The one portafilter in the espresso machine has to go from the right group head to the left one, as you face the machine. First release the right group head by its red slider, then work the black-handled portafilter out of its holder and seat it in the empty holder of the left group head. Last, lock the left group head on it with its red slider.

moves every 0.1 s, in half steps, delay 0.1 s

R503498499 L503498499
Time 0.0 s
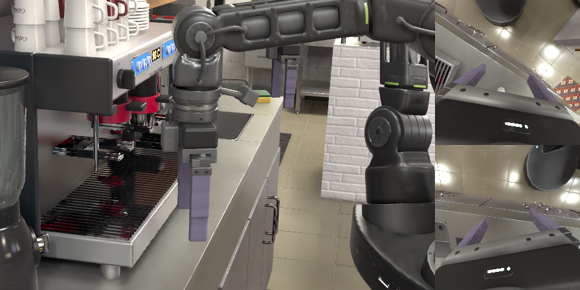C516 R546602695500600500518500402110e599522630 L497602491500600500518500402110e581529502

L503498506504500502500
L504498518508498506500
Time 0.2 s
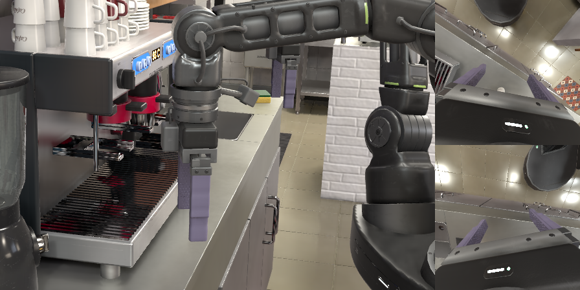C516 R546602695500600500518500402110e599522630 L497602491500600500518500402110e581529502

L504498536514496512500
L504498556520496518500
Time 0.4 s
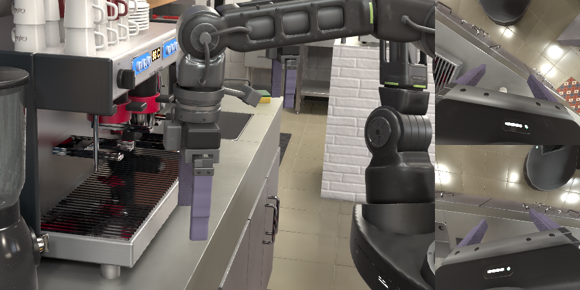C516 R546602695500600500518500402110e599522630 L497602494497600504519505402110e582529501

L505498571525494520500
L506498578530492520500
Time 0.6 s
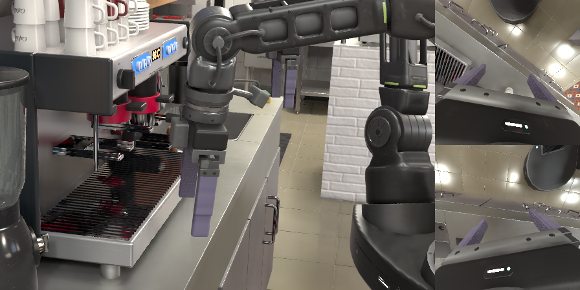C516 R547602695500600500518500402110e599522630 L497602501489599512520514403110e587527499

L506496582531490519500
L505496584531488519500
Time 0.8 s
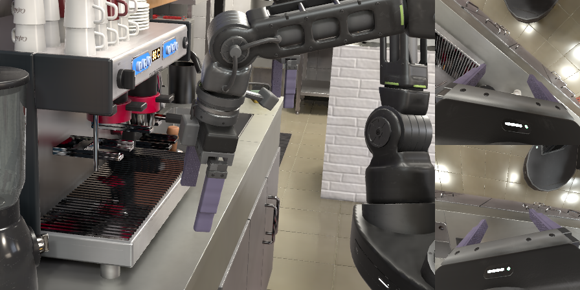C516 R547602695500600500518500402110e599522630 L497602510481596523522527406110e593525497

L504496590531486519500
L507496594532486517500
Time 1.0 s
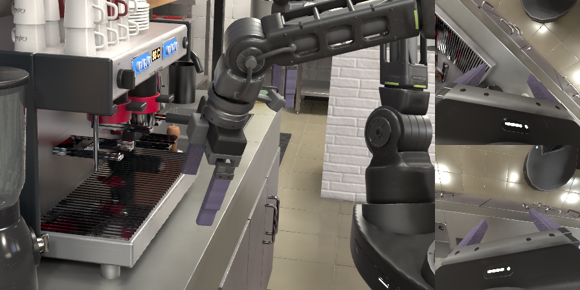C516 R547602695500600500518500402110e599522630 L498602520473591533524539411110e598524495

L507496597530484516500
L506496599529484513500
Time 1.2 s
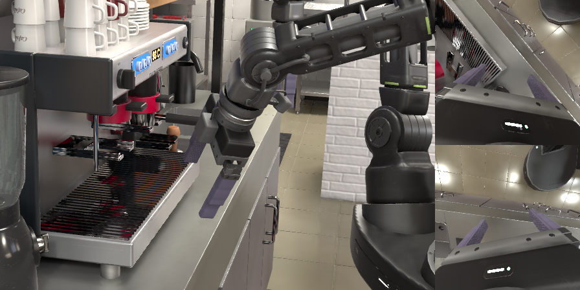C516 R547602695500600500518500402110e599522630 L498602531466584541526551418110e602523493

L506496599527484512500
L507496597524484510500
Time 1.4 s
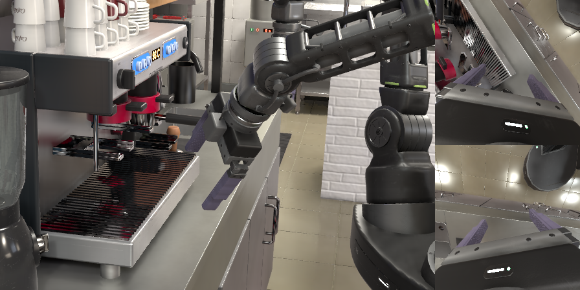C516 R547602695500600500518500402110e599522630 L499601542459578547529560426110e605523492

L509496598522484510500
L509498598520484509500
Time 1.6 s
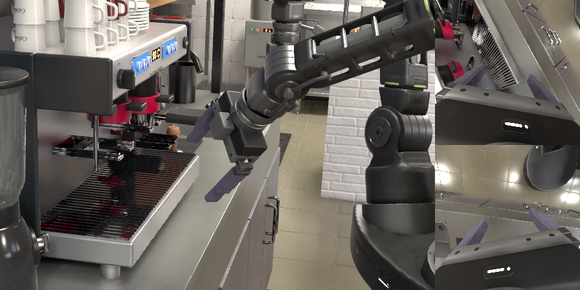C516 R547602695500600500518500402110e599522630 L499601553453572551531568433110e606523493

L507498597518484509500
L507498597515484510500
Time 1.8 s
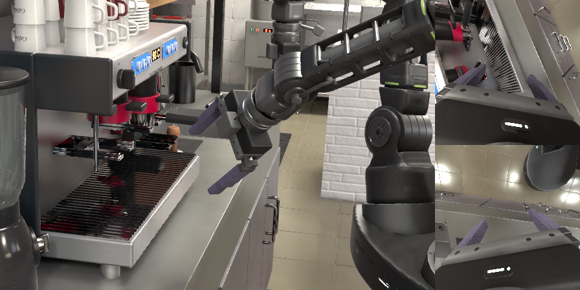C516 R547602695500600500518500402110e599522630 L500601564447567553532573440110e606522494

L507496597515484510500
L509496598513486509500
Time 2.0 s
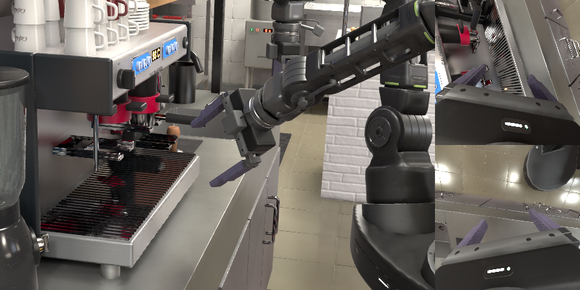C516 R547602695500600500518500402110e599522630 L500601575441562553533578446110e605522497

L508496595513486509500
L508496595513484509500
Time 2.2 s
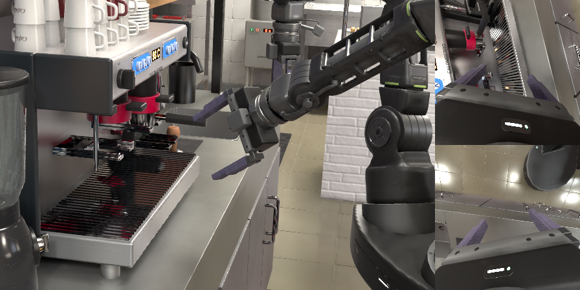C516 R547602695500600500518500402110e599522630 L501601586437557552533581452110e603521503

L508496595513482509500e486502574
L508496595514482512500e485506576
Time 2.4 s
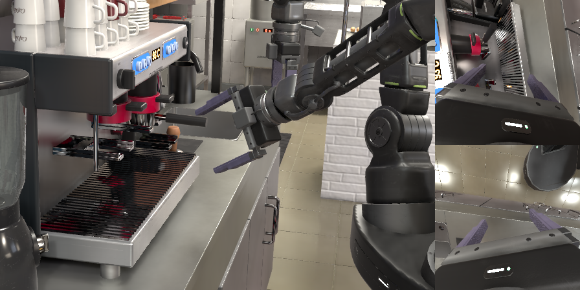C516 R547602695500600500518500402110e599522630 L502601597431552551534585458110e602521511

L508498591515482510500e488512582
L508494591515480510500e494516588
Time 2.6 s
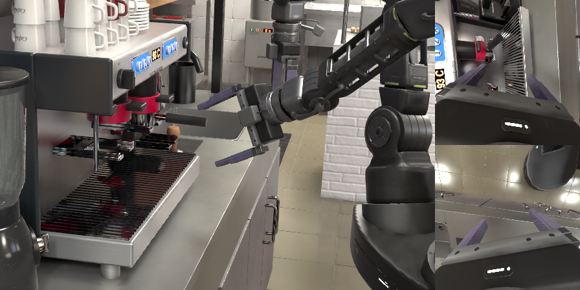C516 R547602695500600500518500402110e599522630 L502601608426547548533588465110e600522520

L507494585515480510500e497520587
L507496576516482508500e499524579
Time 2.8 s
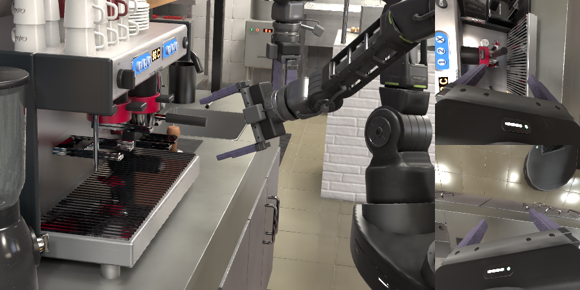C516 R547602695500600500518500402110e599522630 L503600618421542544532591473110e599523529

L506498557514486508500
L505498534509492505500
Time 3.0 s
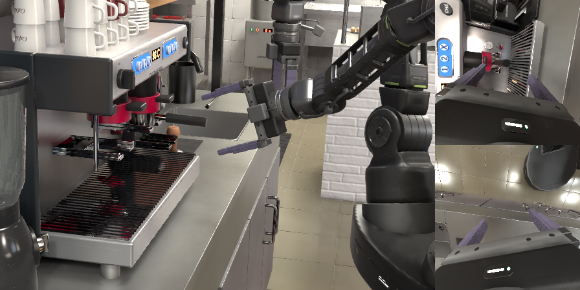C516 R547603695500600500518500402110e599522630 L503600626417537541531593481110e599526538

L503496515504496502500
L502496505502498501500
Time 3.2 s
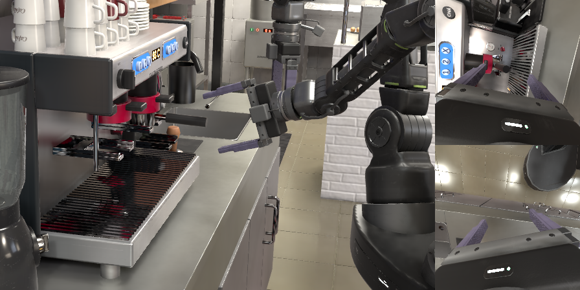C516 R547602695500600500518500402110e599522630 L503600629415535540531594484110e599528543

hold
hold
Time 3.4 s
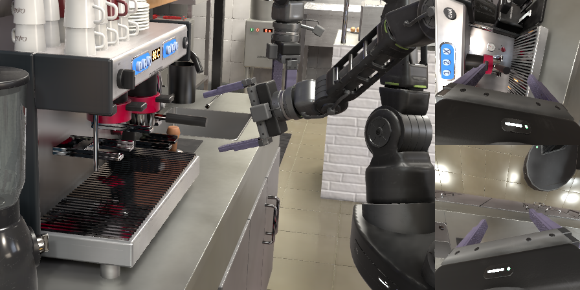C516 R547602695500600500518500402110e599522630 L504600630415534539531594485110e599528544

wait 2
L502498496
L503498495
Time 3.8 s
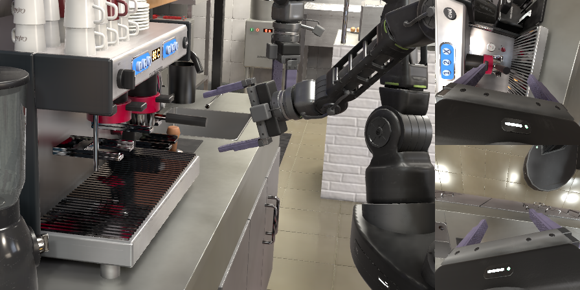C516 R547602695500600500518500402110e599522630 L504600630415534539531594484110e599528544

hold
hold
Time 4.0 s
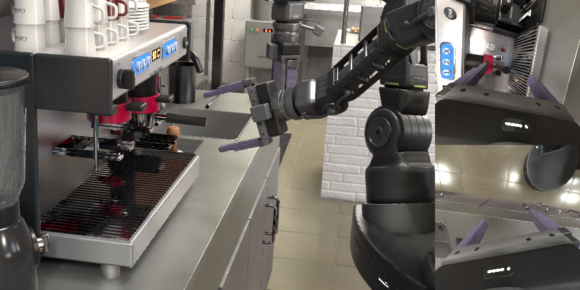C516 R547602695500600500518500402110e599522630 L504600629415534540531594484110e599528543

hold
L491504500503500504500
L480510503506502510500
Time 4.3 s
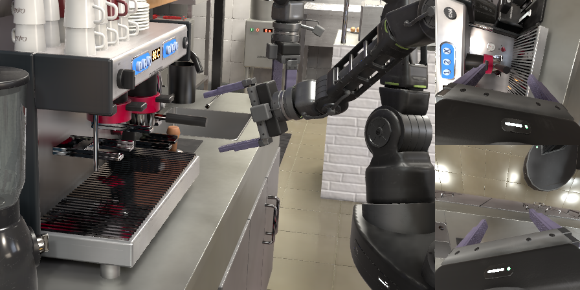C516 R547602695500600500518500402110e599522630 L504600629415534540531594484110e599528543

L466518509508502518500
L454524514512502524500
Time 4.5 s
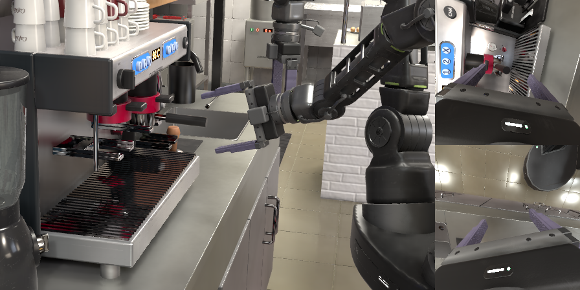C516 R547602695500600500518500402110e599522630 L502601629414532540528595486110e597529545

L448528517515502528500
L446524517516502529500
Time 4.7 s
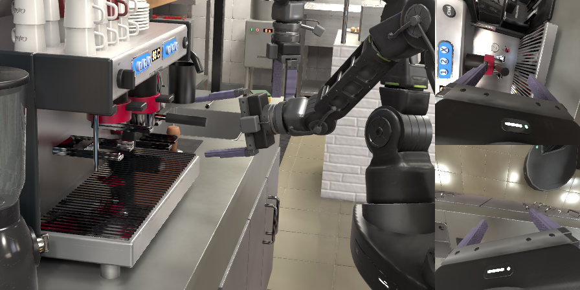C516 R547602695500600500518500402110e599522630 L496604631412521542518598490110e592534550

L448516513514502525500
L451510508509502521500
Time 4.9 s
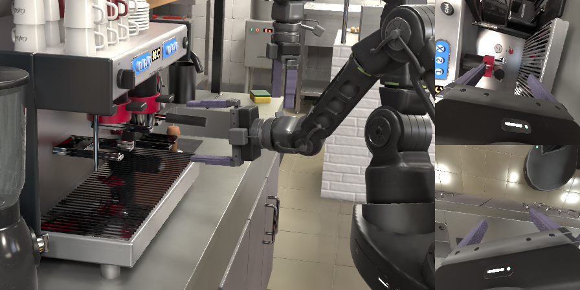C516 R547602695500600500518500402110e599522630 L491607633411512543510599494110e586541556

L458502507506500514500e477540526
L465498506503500506500e484526517
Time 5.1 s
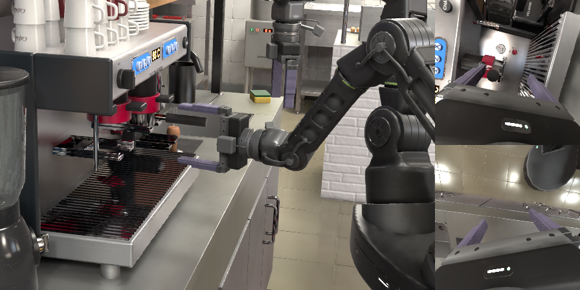C516 R547602695500600500518500402110e599522630 L484608635410500544500600499110e582546560

L475490505e491512504
L482482500
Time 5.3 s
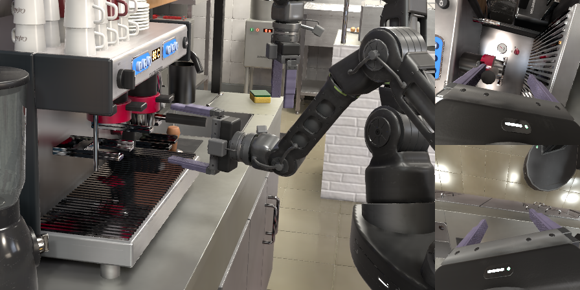C516 R547602695500600500518500402110e599522630 L480608636410497544497600501110e580549562

L492474498
L496462498
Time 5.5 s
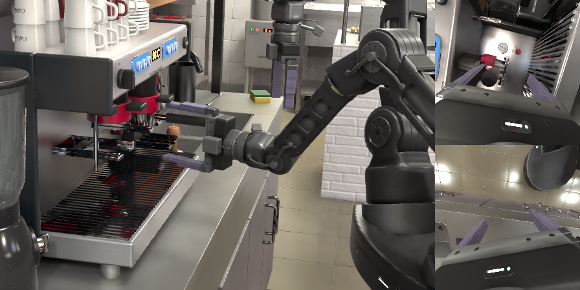C516 R547603695500600500518500402110e599522630 L478608636410497544497600500109e580550561

L496450500
L496438500
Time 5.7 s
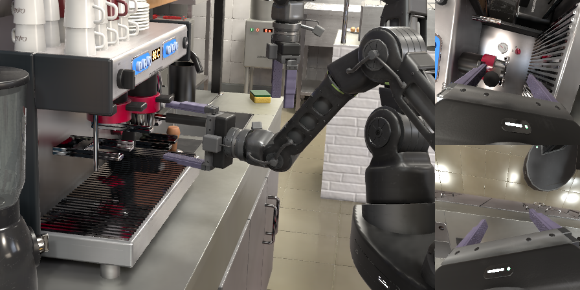C516 R547602695500600500518500402110e599522630 L478607636410499544498600499107e580549560

L493426501
L493426501
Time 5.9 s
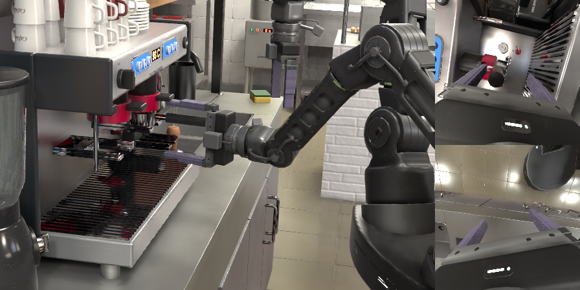C516 R546602695500600500518500402110e599522630 L478605636410500544499600498106e581547559

L493434501
L493440501
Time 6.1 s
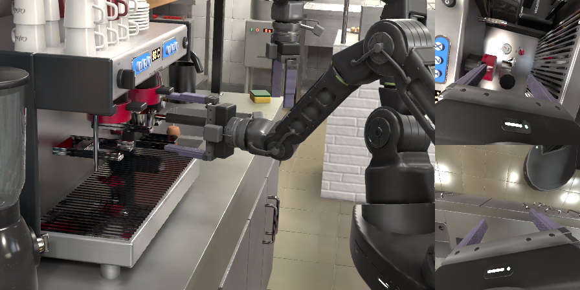C516 R546602695500600500518500402110e599522629 L478601636410500544500600498106e582545558

hold
L495458502505500507460
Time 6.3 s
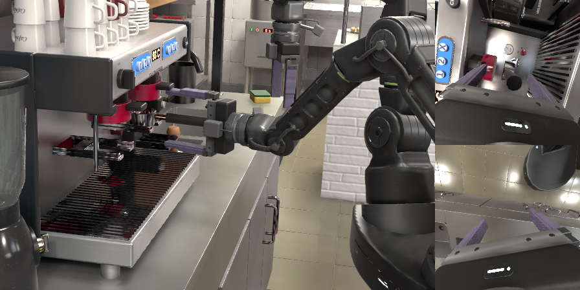C516 R546602695500600500518500402110e599522630 L478599636410500544500600498105e582544557

L494464503505500507460
L494472506505500507460
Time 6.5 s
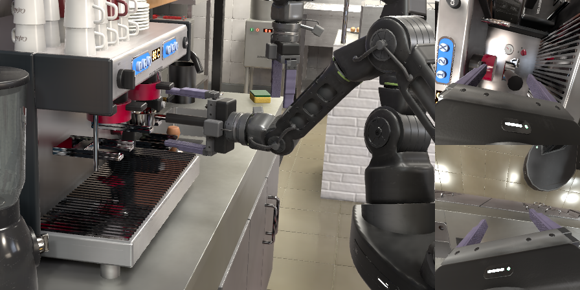C516 R546602695500600500518500402110e599522630 L478599636410500544499600498106e582544557

L494480508
L496498507502500501460
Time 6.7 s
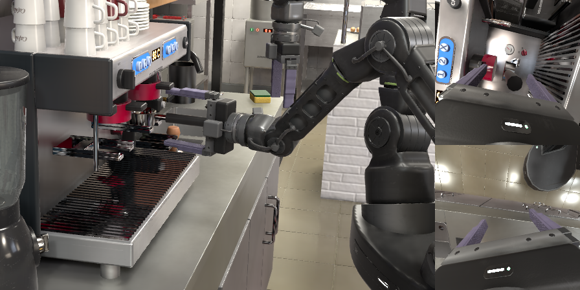C516 R546602695500600500518500402110e599522629 L478598636410498544497600500095e582545558

L499512506500500500460
L502510501500500500467
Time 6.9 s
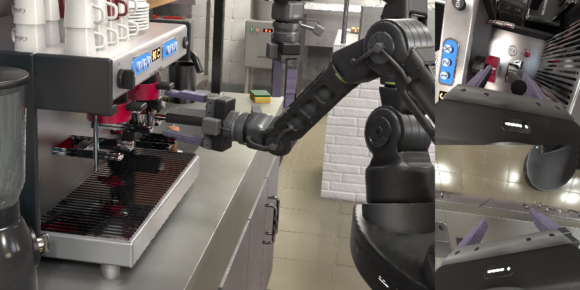C516 R547602695500600500518500402110e599522630 L477598637410497544497600501075e581545558

L504504497
L504500497
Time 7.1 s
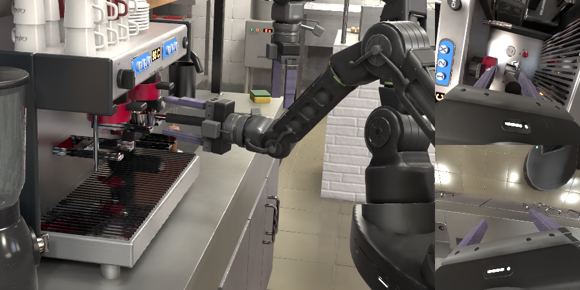C516 R547603695500600500518500402110e599522630 L477599638410497544496600501057e581546559

hold
R501498498
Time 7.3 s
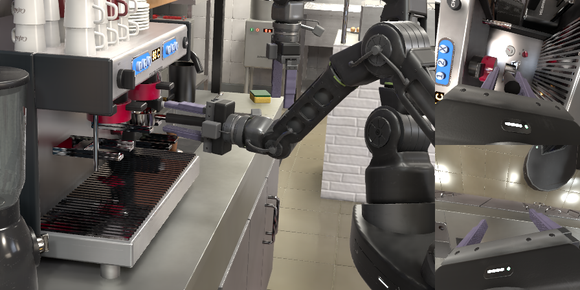C516 R547602695500600500518500402110e599522630 L477600638410497544497600501042e581547559

hold
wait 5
L503496499500500500460
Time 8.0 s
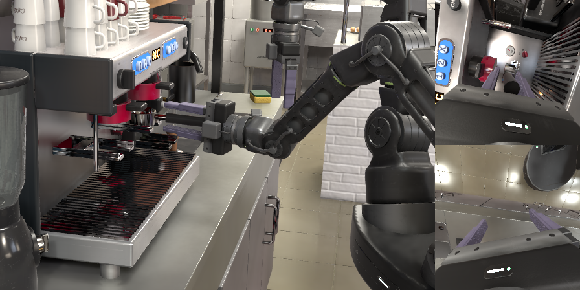C516 R547603695500600500518500402110e599522630 L477600638410497544497600501042e581547559

L503496499500500500460
L501496498500500500460
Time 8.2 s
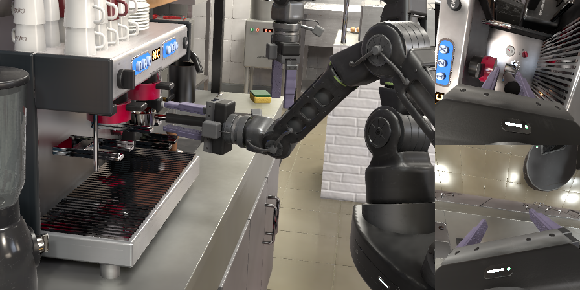C516 R547603695500600500518500402110e599522630 L478599638410497544497600501042e581546559

L502498496500500500461
hold
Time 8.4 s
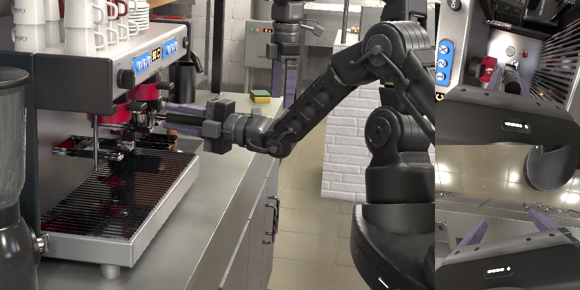C516 R547603695500600500518500402110e599522630 L477599638410497544497600501026e581546559

hold
hold
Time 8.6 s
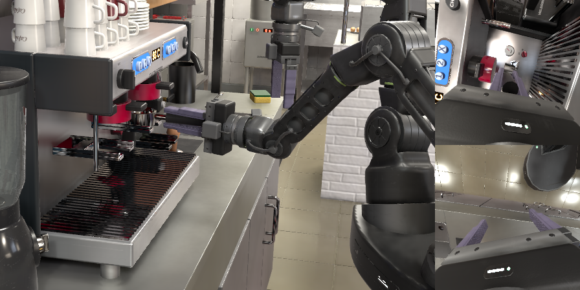C516 R546603695500600500518500402110e599522630 L478600638410497544497600500022e581546559

hold
L505492498
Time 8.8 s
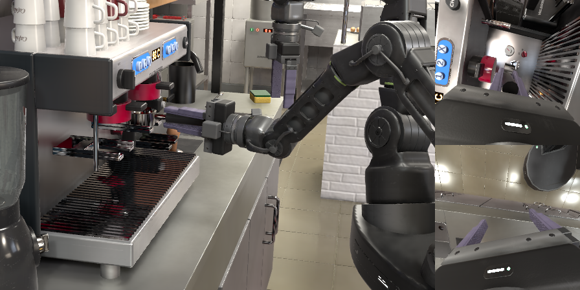C516 R546603695500600500518500402110e599522630 L478600638410498544498600500022e581546559

L511490497
L522488496
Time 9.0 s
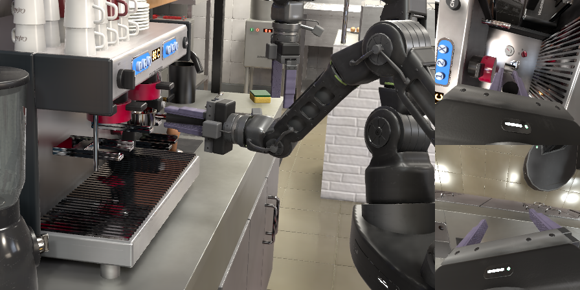C516 R546603695500600500518500402110e599522630 L478600638410498544498600500022e581546558

L536484492
L550482488e530478498
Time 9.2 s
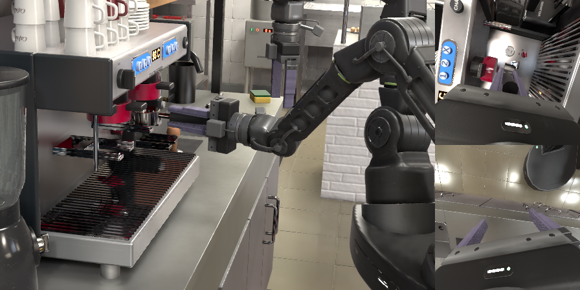C516 R546603695500600500518500402110e599522630 L481599637410498544498600500022e582545558

L560482485
L560486477
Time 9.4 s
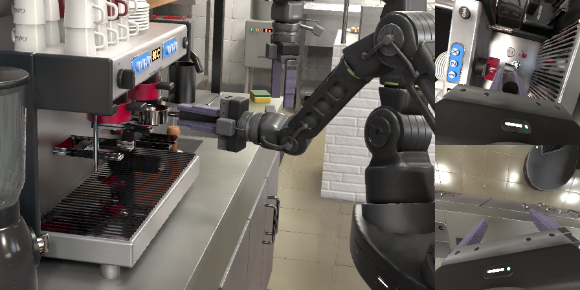C516 R546602695500600500518500402110e599522630 L487597636410498544498600500022e586542557

L547488462
L527490440
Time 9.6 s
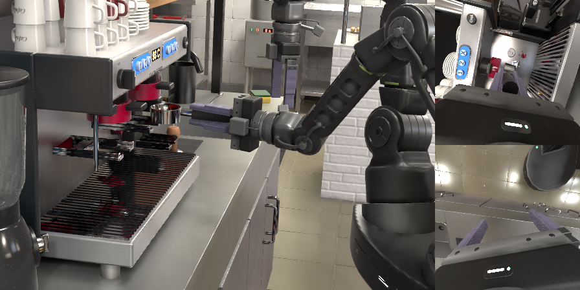C516 R547603695500600500518500402110e599522630 L493596633410498544498600500022e589538555

L505492419
L490494404
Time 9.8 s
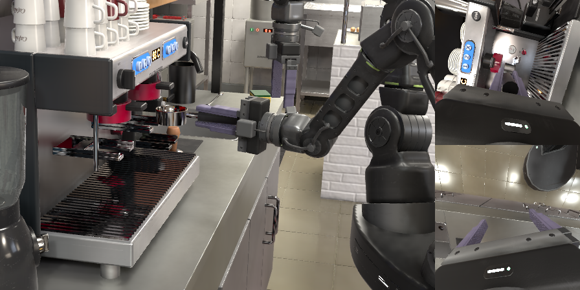C516 R547603695500600500518500402110e599522630 L495596628410498545498600500022e591535551

L482496398e492480455
L478496396e492484455
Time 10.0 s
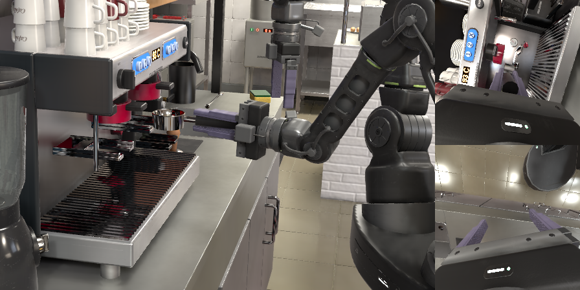C516 R546602695500600500518500402110e599522630 L494596615411498545498600500022e590532545

L478496396501498503500
L480496401
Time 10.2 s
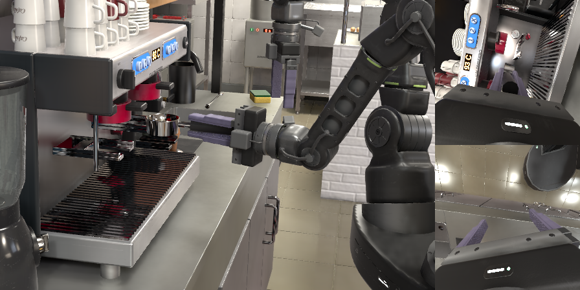C516 R546602695500600500518500402110e599522630 L492596606411498545498600500022e589530540

L481498413
L483500430
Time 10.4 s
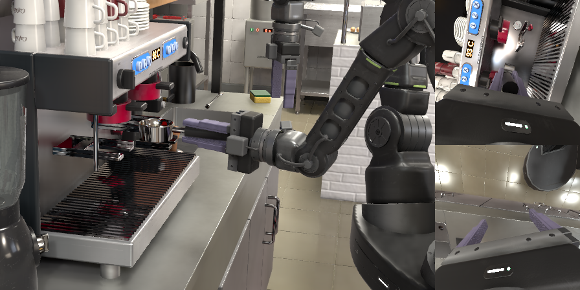C516 R546602695500600500518500402110e599522630 L489596593410498545498600500022e588528534

L485498447
L490496468
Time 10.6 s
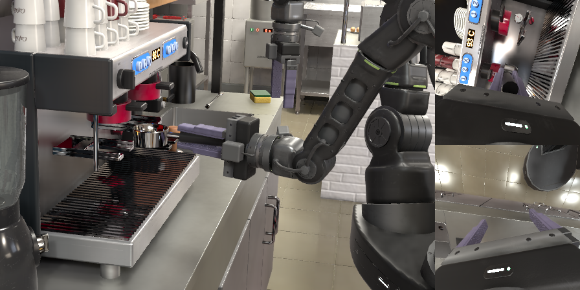C516 R546602695500600500518500402110e599522630 L487596586410498544498600500022e587527529

L495498484
L501498494500500504500
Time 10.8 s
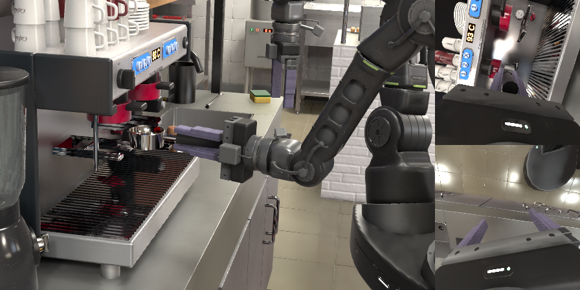C516 R546602695500600500518500402110e599522630 L486596584410498544498600500022e586527527

L502496496
hold
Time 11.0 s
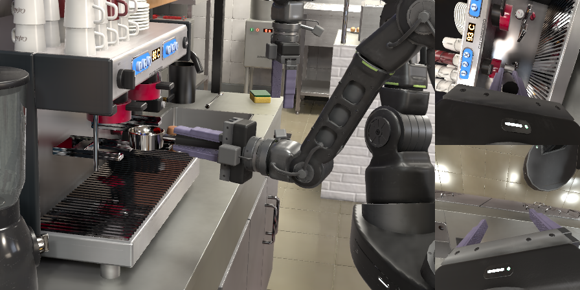C516 R546603695500600500518500402110e599522630 L486597583410497544497600500022e586528527

hold
L496496500
L488498501e495506513
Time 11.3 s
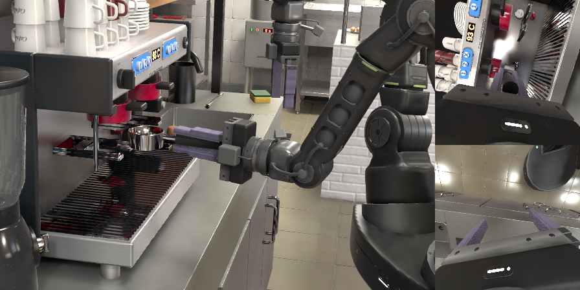C516 R546603695500600500518500402110e599522630 L486596583410497544497600500022e586528527

L476500503
L467500507503500504500
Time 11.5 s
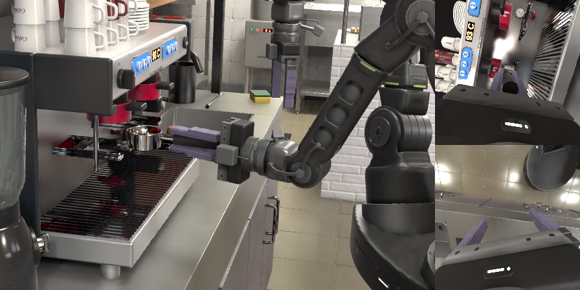C516 R546603695500600500518500402110e599522630 L484597583410497544497600500022e585528528

L460500506
L459500505
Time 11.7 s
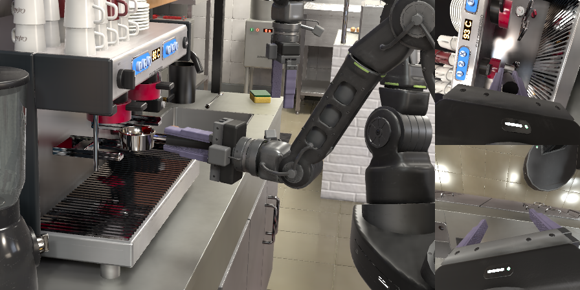C516 R546602695500600500518500402110e599522630 L480597584410497544497600501022e583530530

L461500504
L468500505
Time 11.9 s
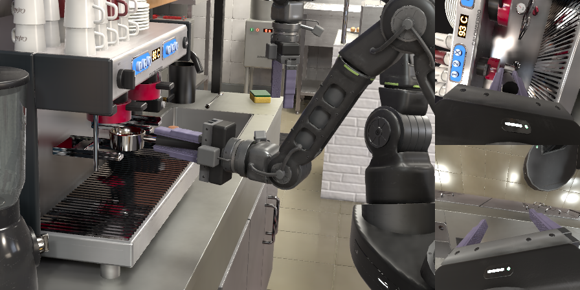C516 R546603695500600500518500402110e599522630 L475598585410496544496600501022e580532531

L475500505
L480502503
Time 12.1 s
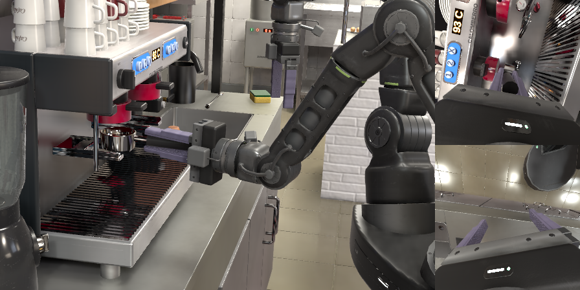C516 R546603695500600500518500402110e599522630 L471598586410496544496600501022e578533532

L486500501
L493500501
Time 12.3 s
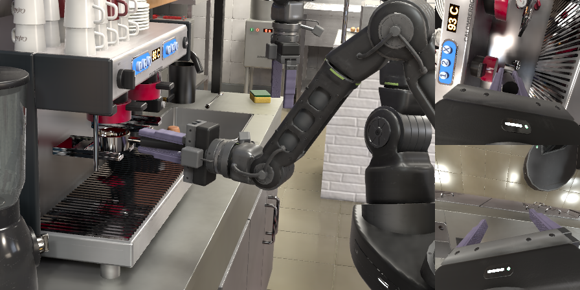C516 R546603695500600500518500402110e599522630 L469599586410496544497600501022e576534533

L498500499
hold
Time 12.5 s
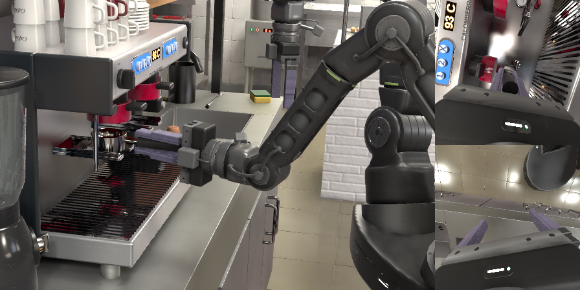C516 R546603695500600500518500402110e599522630 L467600587410497544497600501022e575535533

hold
hold
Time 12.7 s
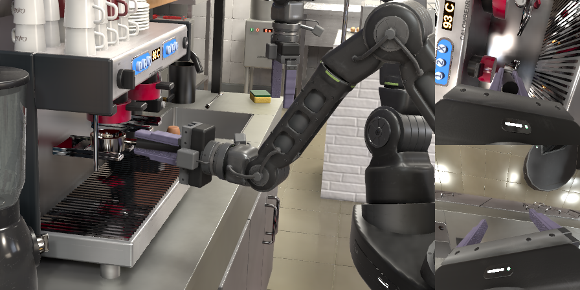C516 R546603695500600500518500402110e599522630 L467600587410497544497600501022e575535533

hold
L501496498500500500540
L501496498500500500540
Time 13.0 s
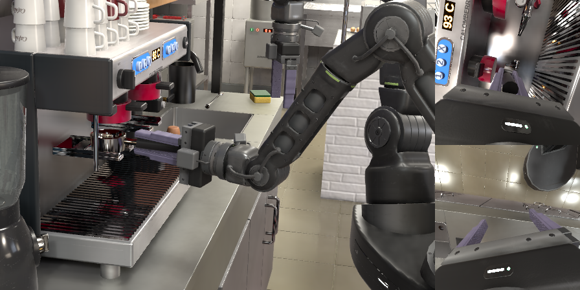C516 R546603695500600500518500402110e599522630 L467600587410497544497600501022e575535533

L504498497499500502540
L504500497499500502540
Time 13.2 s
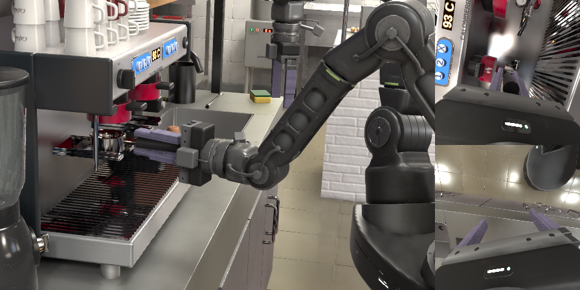C516 R546602695500600500518500402110e599522630 L467600587410497544497600501024e575535533

L503502499500500500540
L501500498502500501533
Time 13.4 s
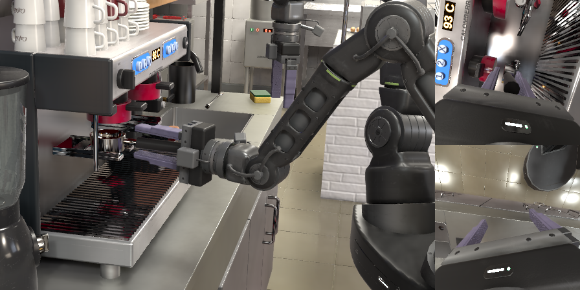C516 R546603695500600500518500402110e599522630 L467600587410497544497600500047e575535533

hold
L504498497500500500500
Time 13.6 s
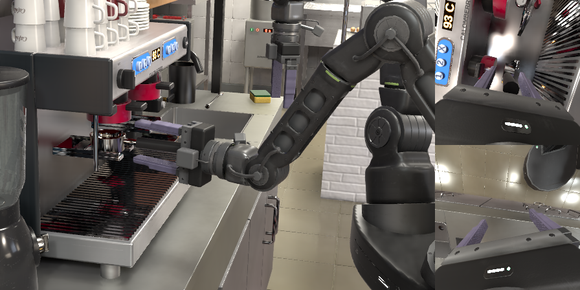C516 R546603695500600500518500402110e599522630 L467600587410496544496600501065e575535533

hold
hold
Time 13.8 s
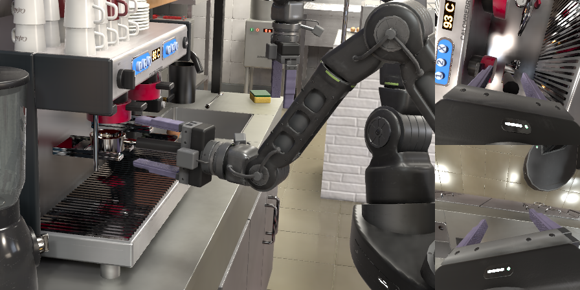C516 R546603695500600500518500402110e599522630 L467600587410497544497600501075e575535533

L503498499500500500535
L506498497e505498507
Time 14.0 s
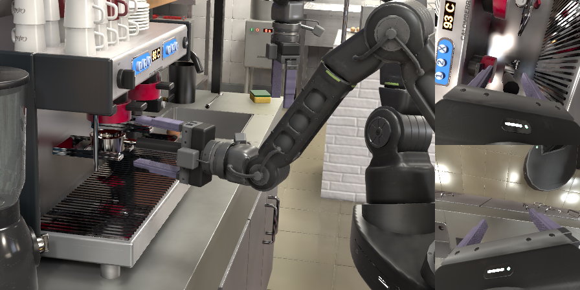C516 R546603695500600500518500402110e599522630 L467600587410497544497600501075e575535533

L512498495
L519496494
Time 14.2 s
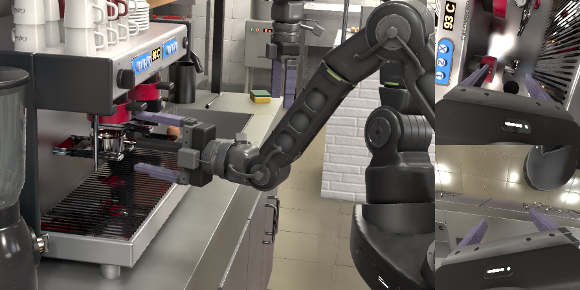C516 R546602695500600500518500402110e599522630 L468600586410497544497600501097e575535534

L525494491
L530488491
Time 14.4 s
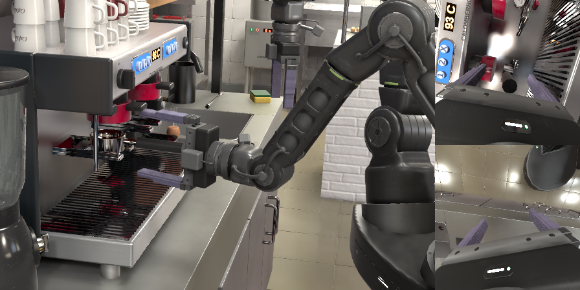C516 R546603695500600500518500402110e599522630 L470600586410498544498600500109e576534533

L532484490
L527476492501500503500
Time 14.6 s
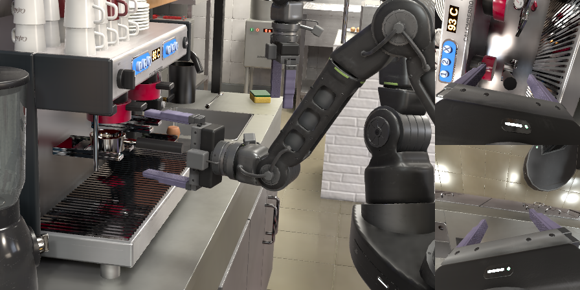C516 R546603695500600500518500402110e599522630 L473599585410498544498600500110e578533532

L515480492499500497500
L505478496497500496500
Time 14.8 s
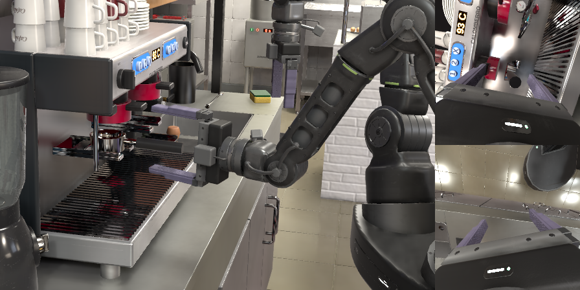C516 R547602695500600500518500402110e599522630 L475597584410498544498600500110e580531530

L497476496497500496500
L488478498497500496500
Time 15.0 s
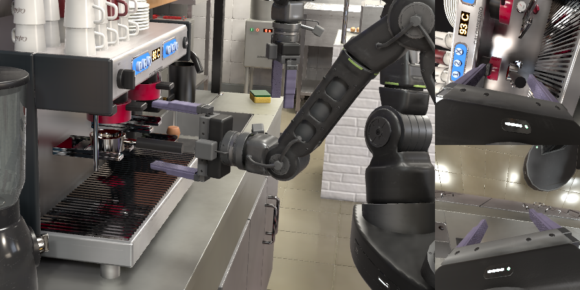C516 R547603695500600500518500402110e599522630 L475595584410500544499600499110e582529528

L481486501
L474494502
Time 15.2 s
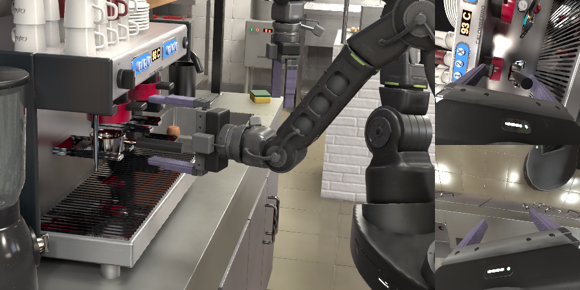C516 R547602695500600500518500402110e599522630 L473593584410502544501600498110e584528527

L473502504
L480510503
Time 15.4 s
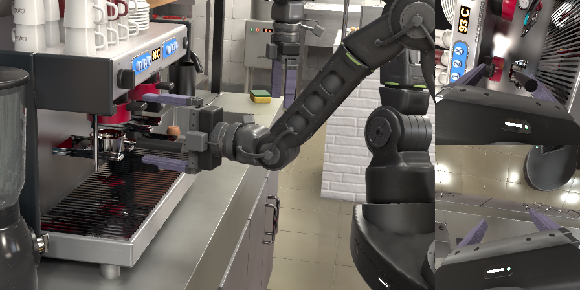C516 R547602695500600500518500402110e599522630 L471593584410502544501600498110e582529527

L488518501
L496524500
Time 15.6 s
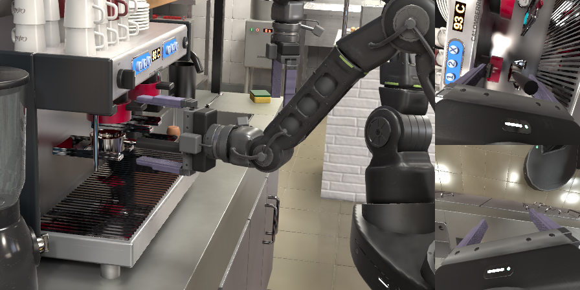C516 R546603695500600500518500402110e599522630 L468594585410502544501600498110e580530528

L500532500e486514522
L501546498
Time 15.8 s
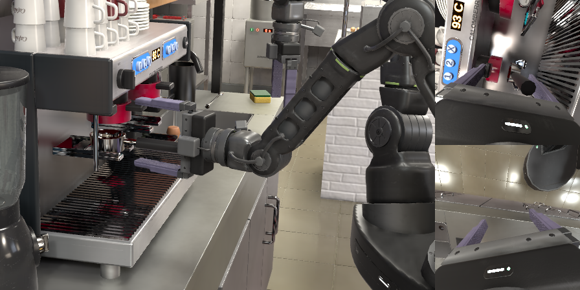C516 R547602695500600500518500402110e599522630 L467595585410500544499600499110e579532529

L501548498
L501546498
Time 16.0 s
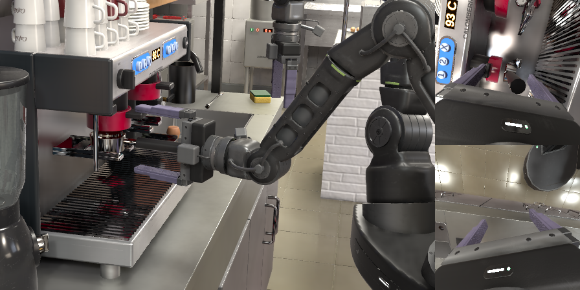C516 R547603695500600500518500402110e599522630 L467599585410499544499600500110e577533532

L502544496
L502538496
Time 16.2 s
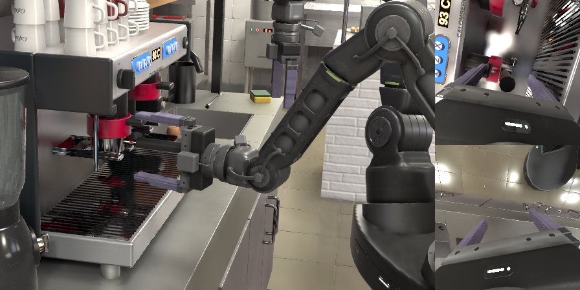C516 R547602695500600500518500402110e599522630 L467602585410498544498600500110e575535533

L502544496
L504542497
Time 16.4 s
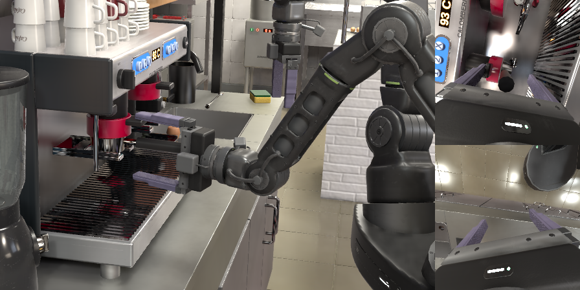C516 R547602695500600500518500402110e599522630 L467602585410497544497600501110e574536534

L505536496
L506522497
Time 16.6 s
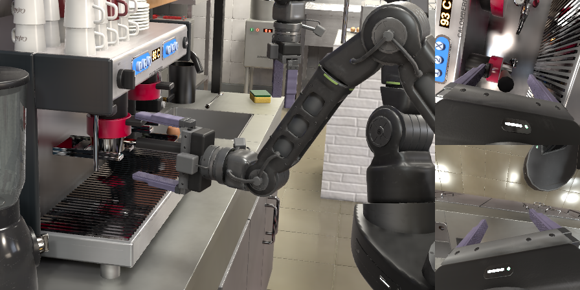C516 R547602695500600500518500402110e599522630 L467602585410497544497600501110e573537534

L511508497
L525494500
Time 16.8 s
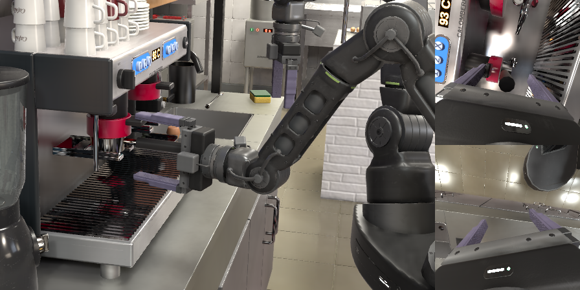C516 R547603695500600500518500402110e599522630 L467602585410499544499600500110e574536533

L545482501497500496500e538474493
L564478503
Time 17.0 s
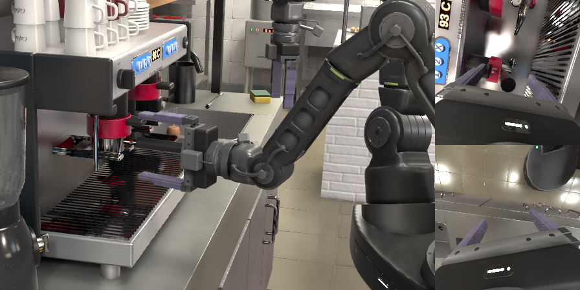C516 R546603695500600500518500402110e599522630 L470601586410502544501600499110e577534532

L576486506
L579490506
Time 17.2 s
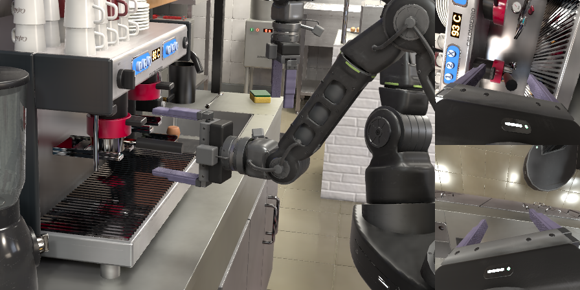C516 R547602695500600500518500402110e599522630 L478599586410502544501600498110e582531531

L579490506
L578492507
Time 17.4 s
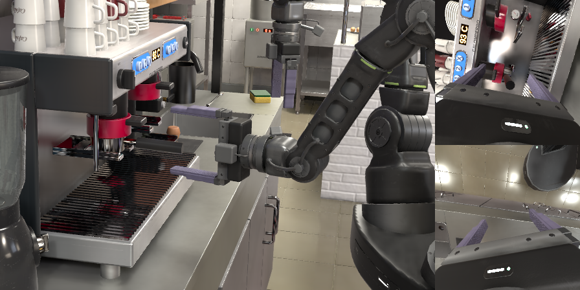C516 R547602695500600500518500402110e599522630 L487598587410502544501600498110e586528529

L571494506e539484498
L554494504
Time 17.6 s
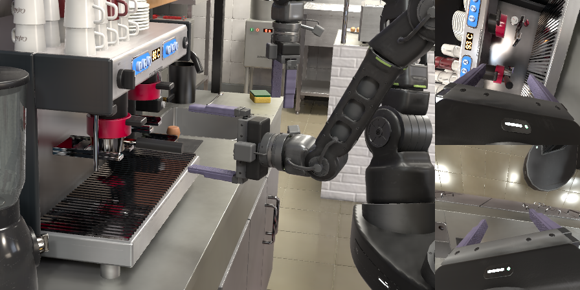C516 R547602695500600500518500402110e599522630 L495598588410502544501600498110e590526528

L535494503
L516498500
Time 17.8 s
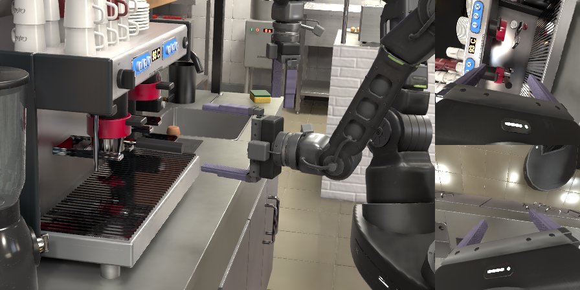C516 R547602695500600500518500402110e599522630 L500597589410502544501600498110e594524528

hold
hold
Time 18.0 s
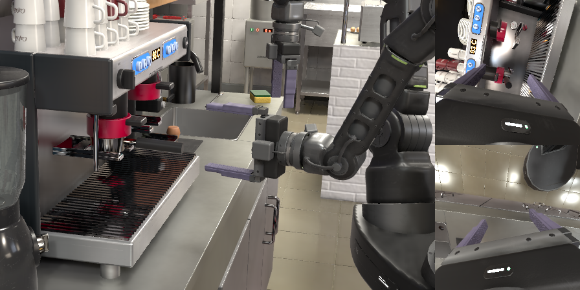C516 R547602695500600500518500402110e599522630 L501597589410502544501600498110e595524527

hold
hold
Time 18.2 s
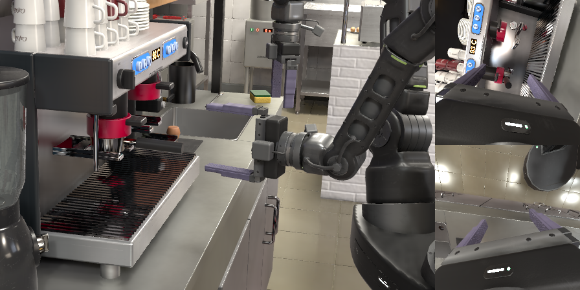C516 R547602695500600500518500402110e599522630 L501597589410502544501600498110e595524527

hold
hold
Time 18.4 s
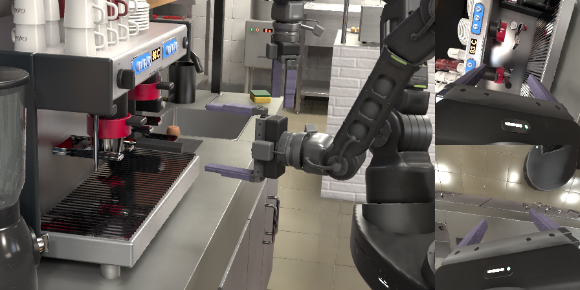C516 R547602695500600500518500402110e599522630 L501597589410502544501600498110e595524527

hold
hold
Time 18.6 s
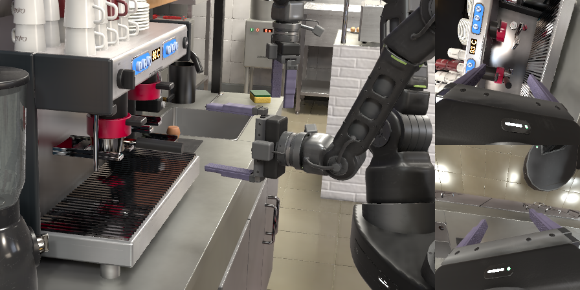C516 R547602695500600500518500402110e599522630 L501597589410502544501600498110e595524527

done
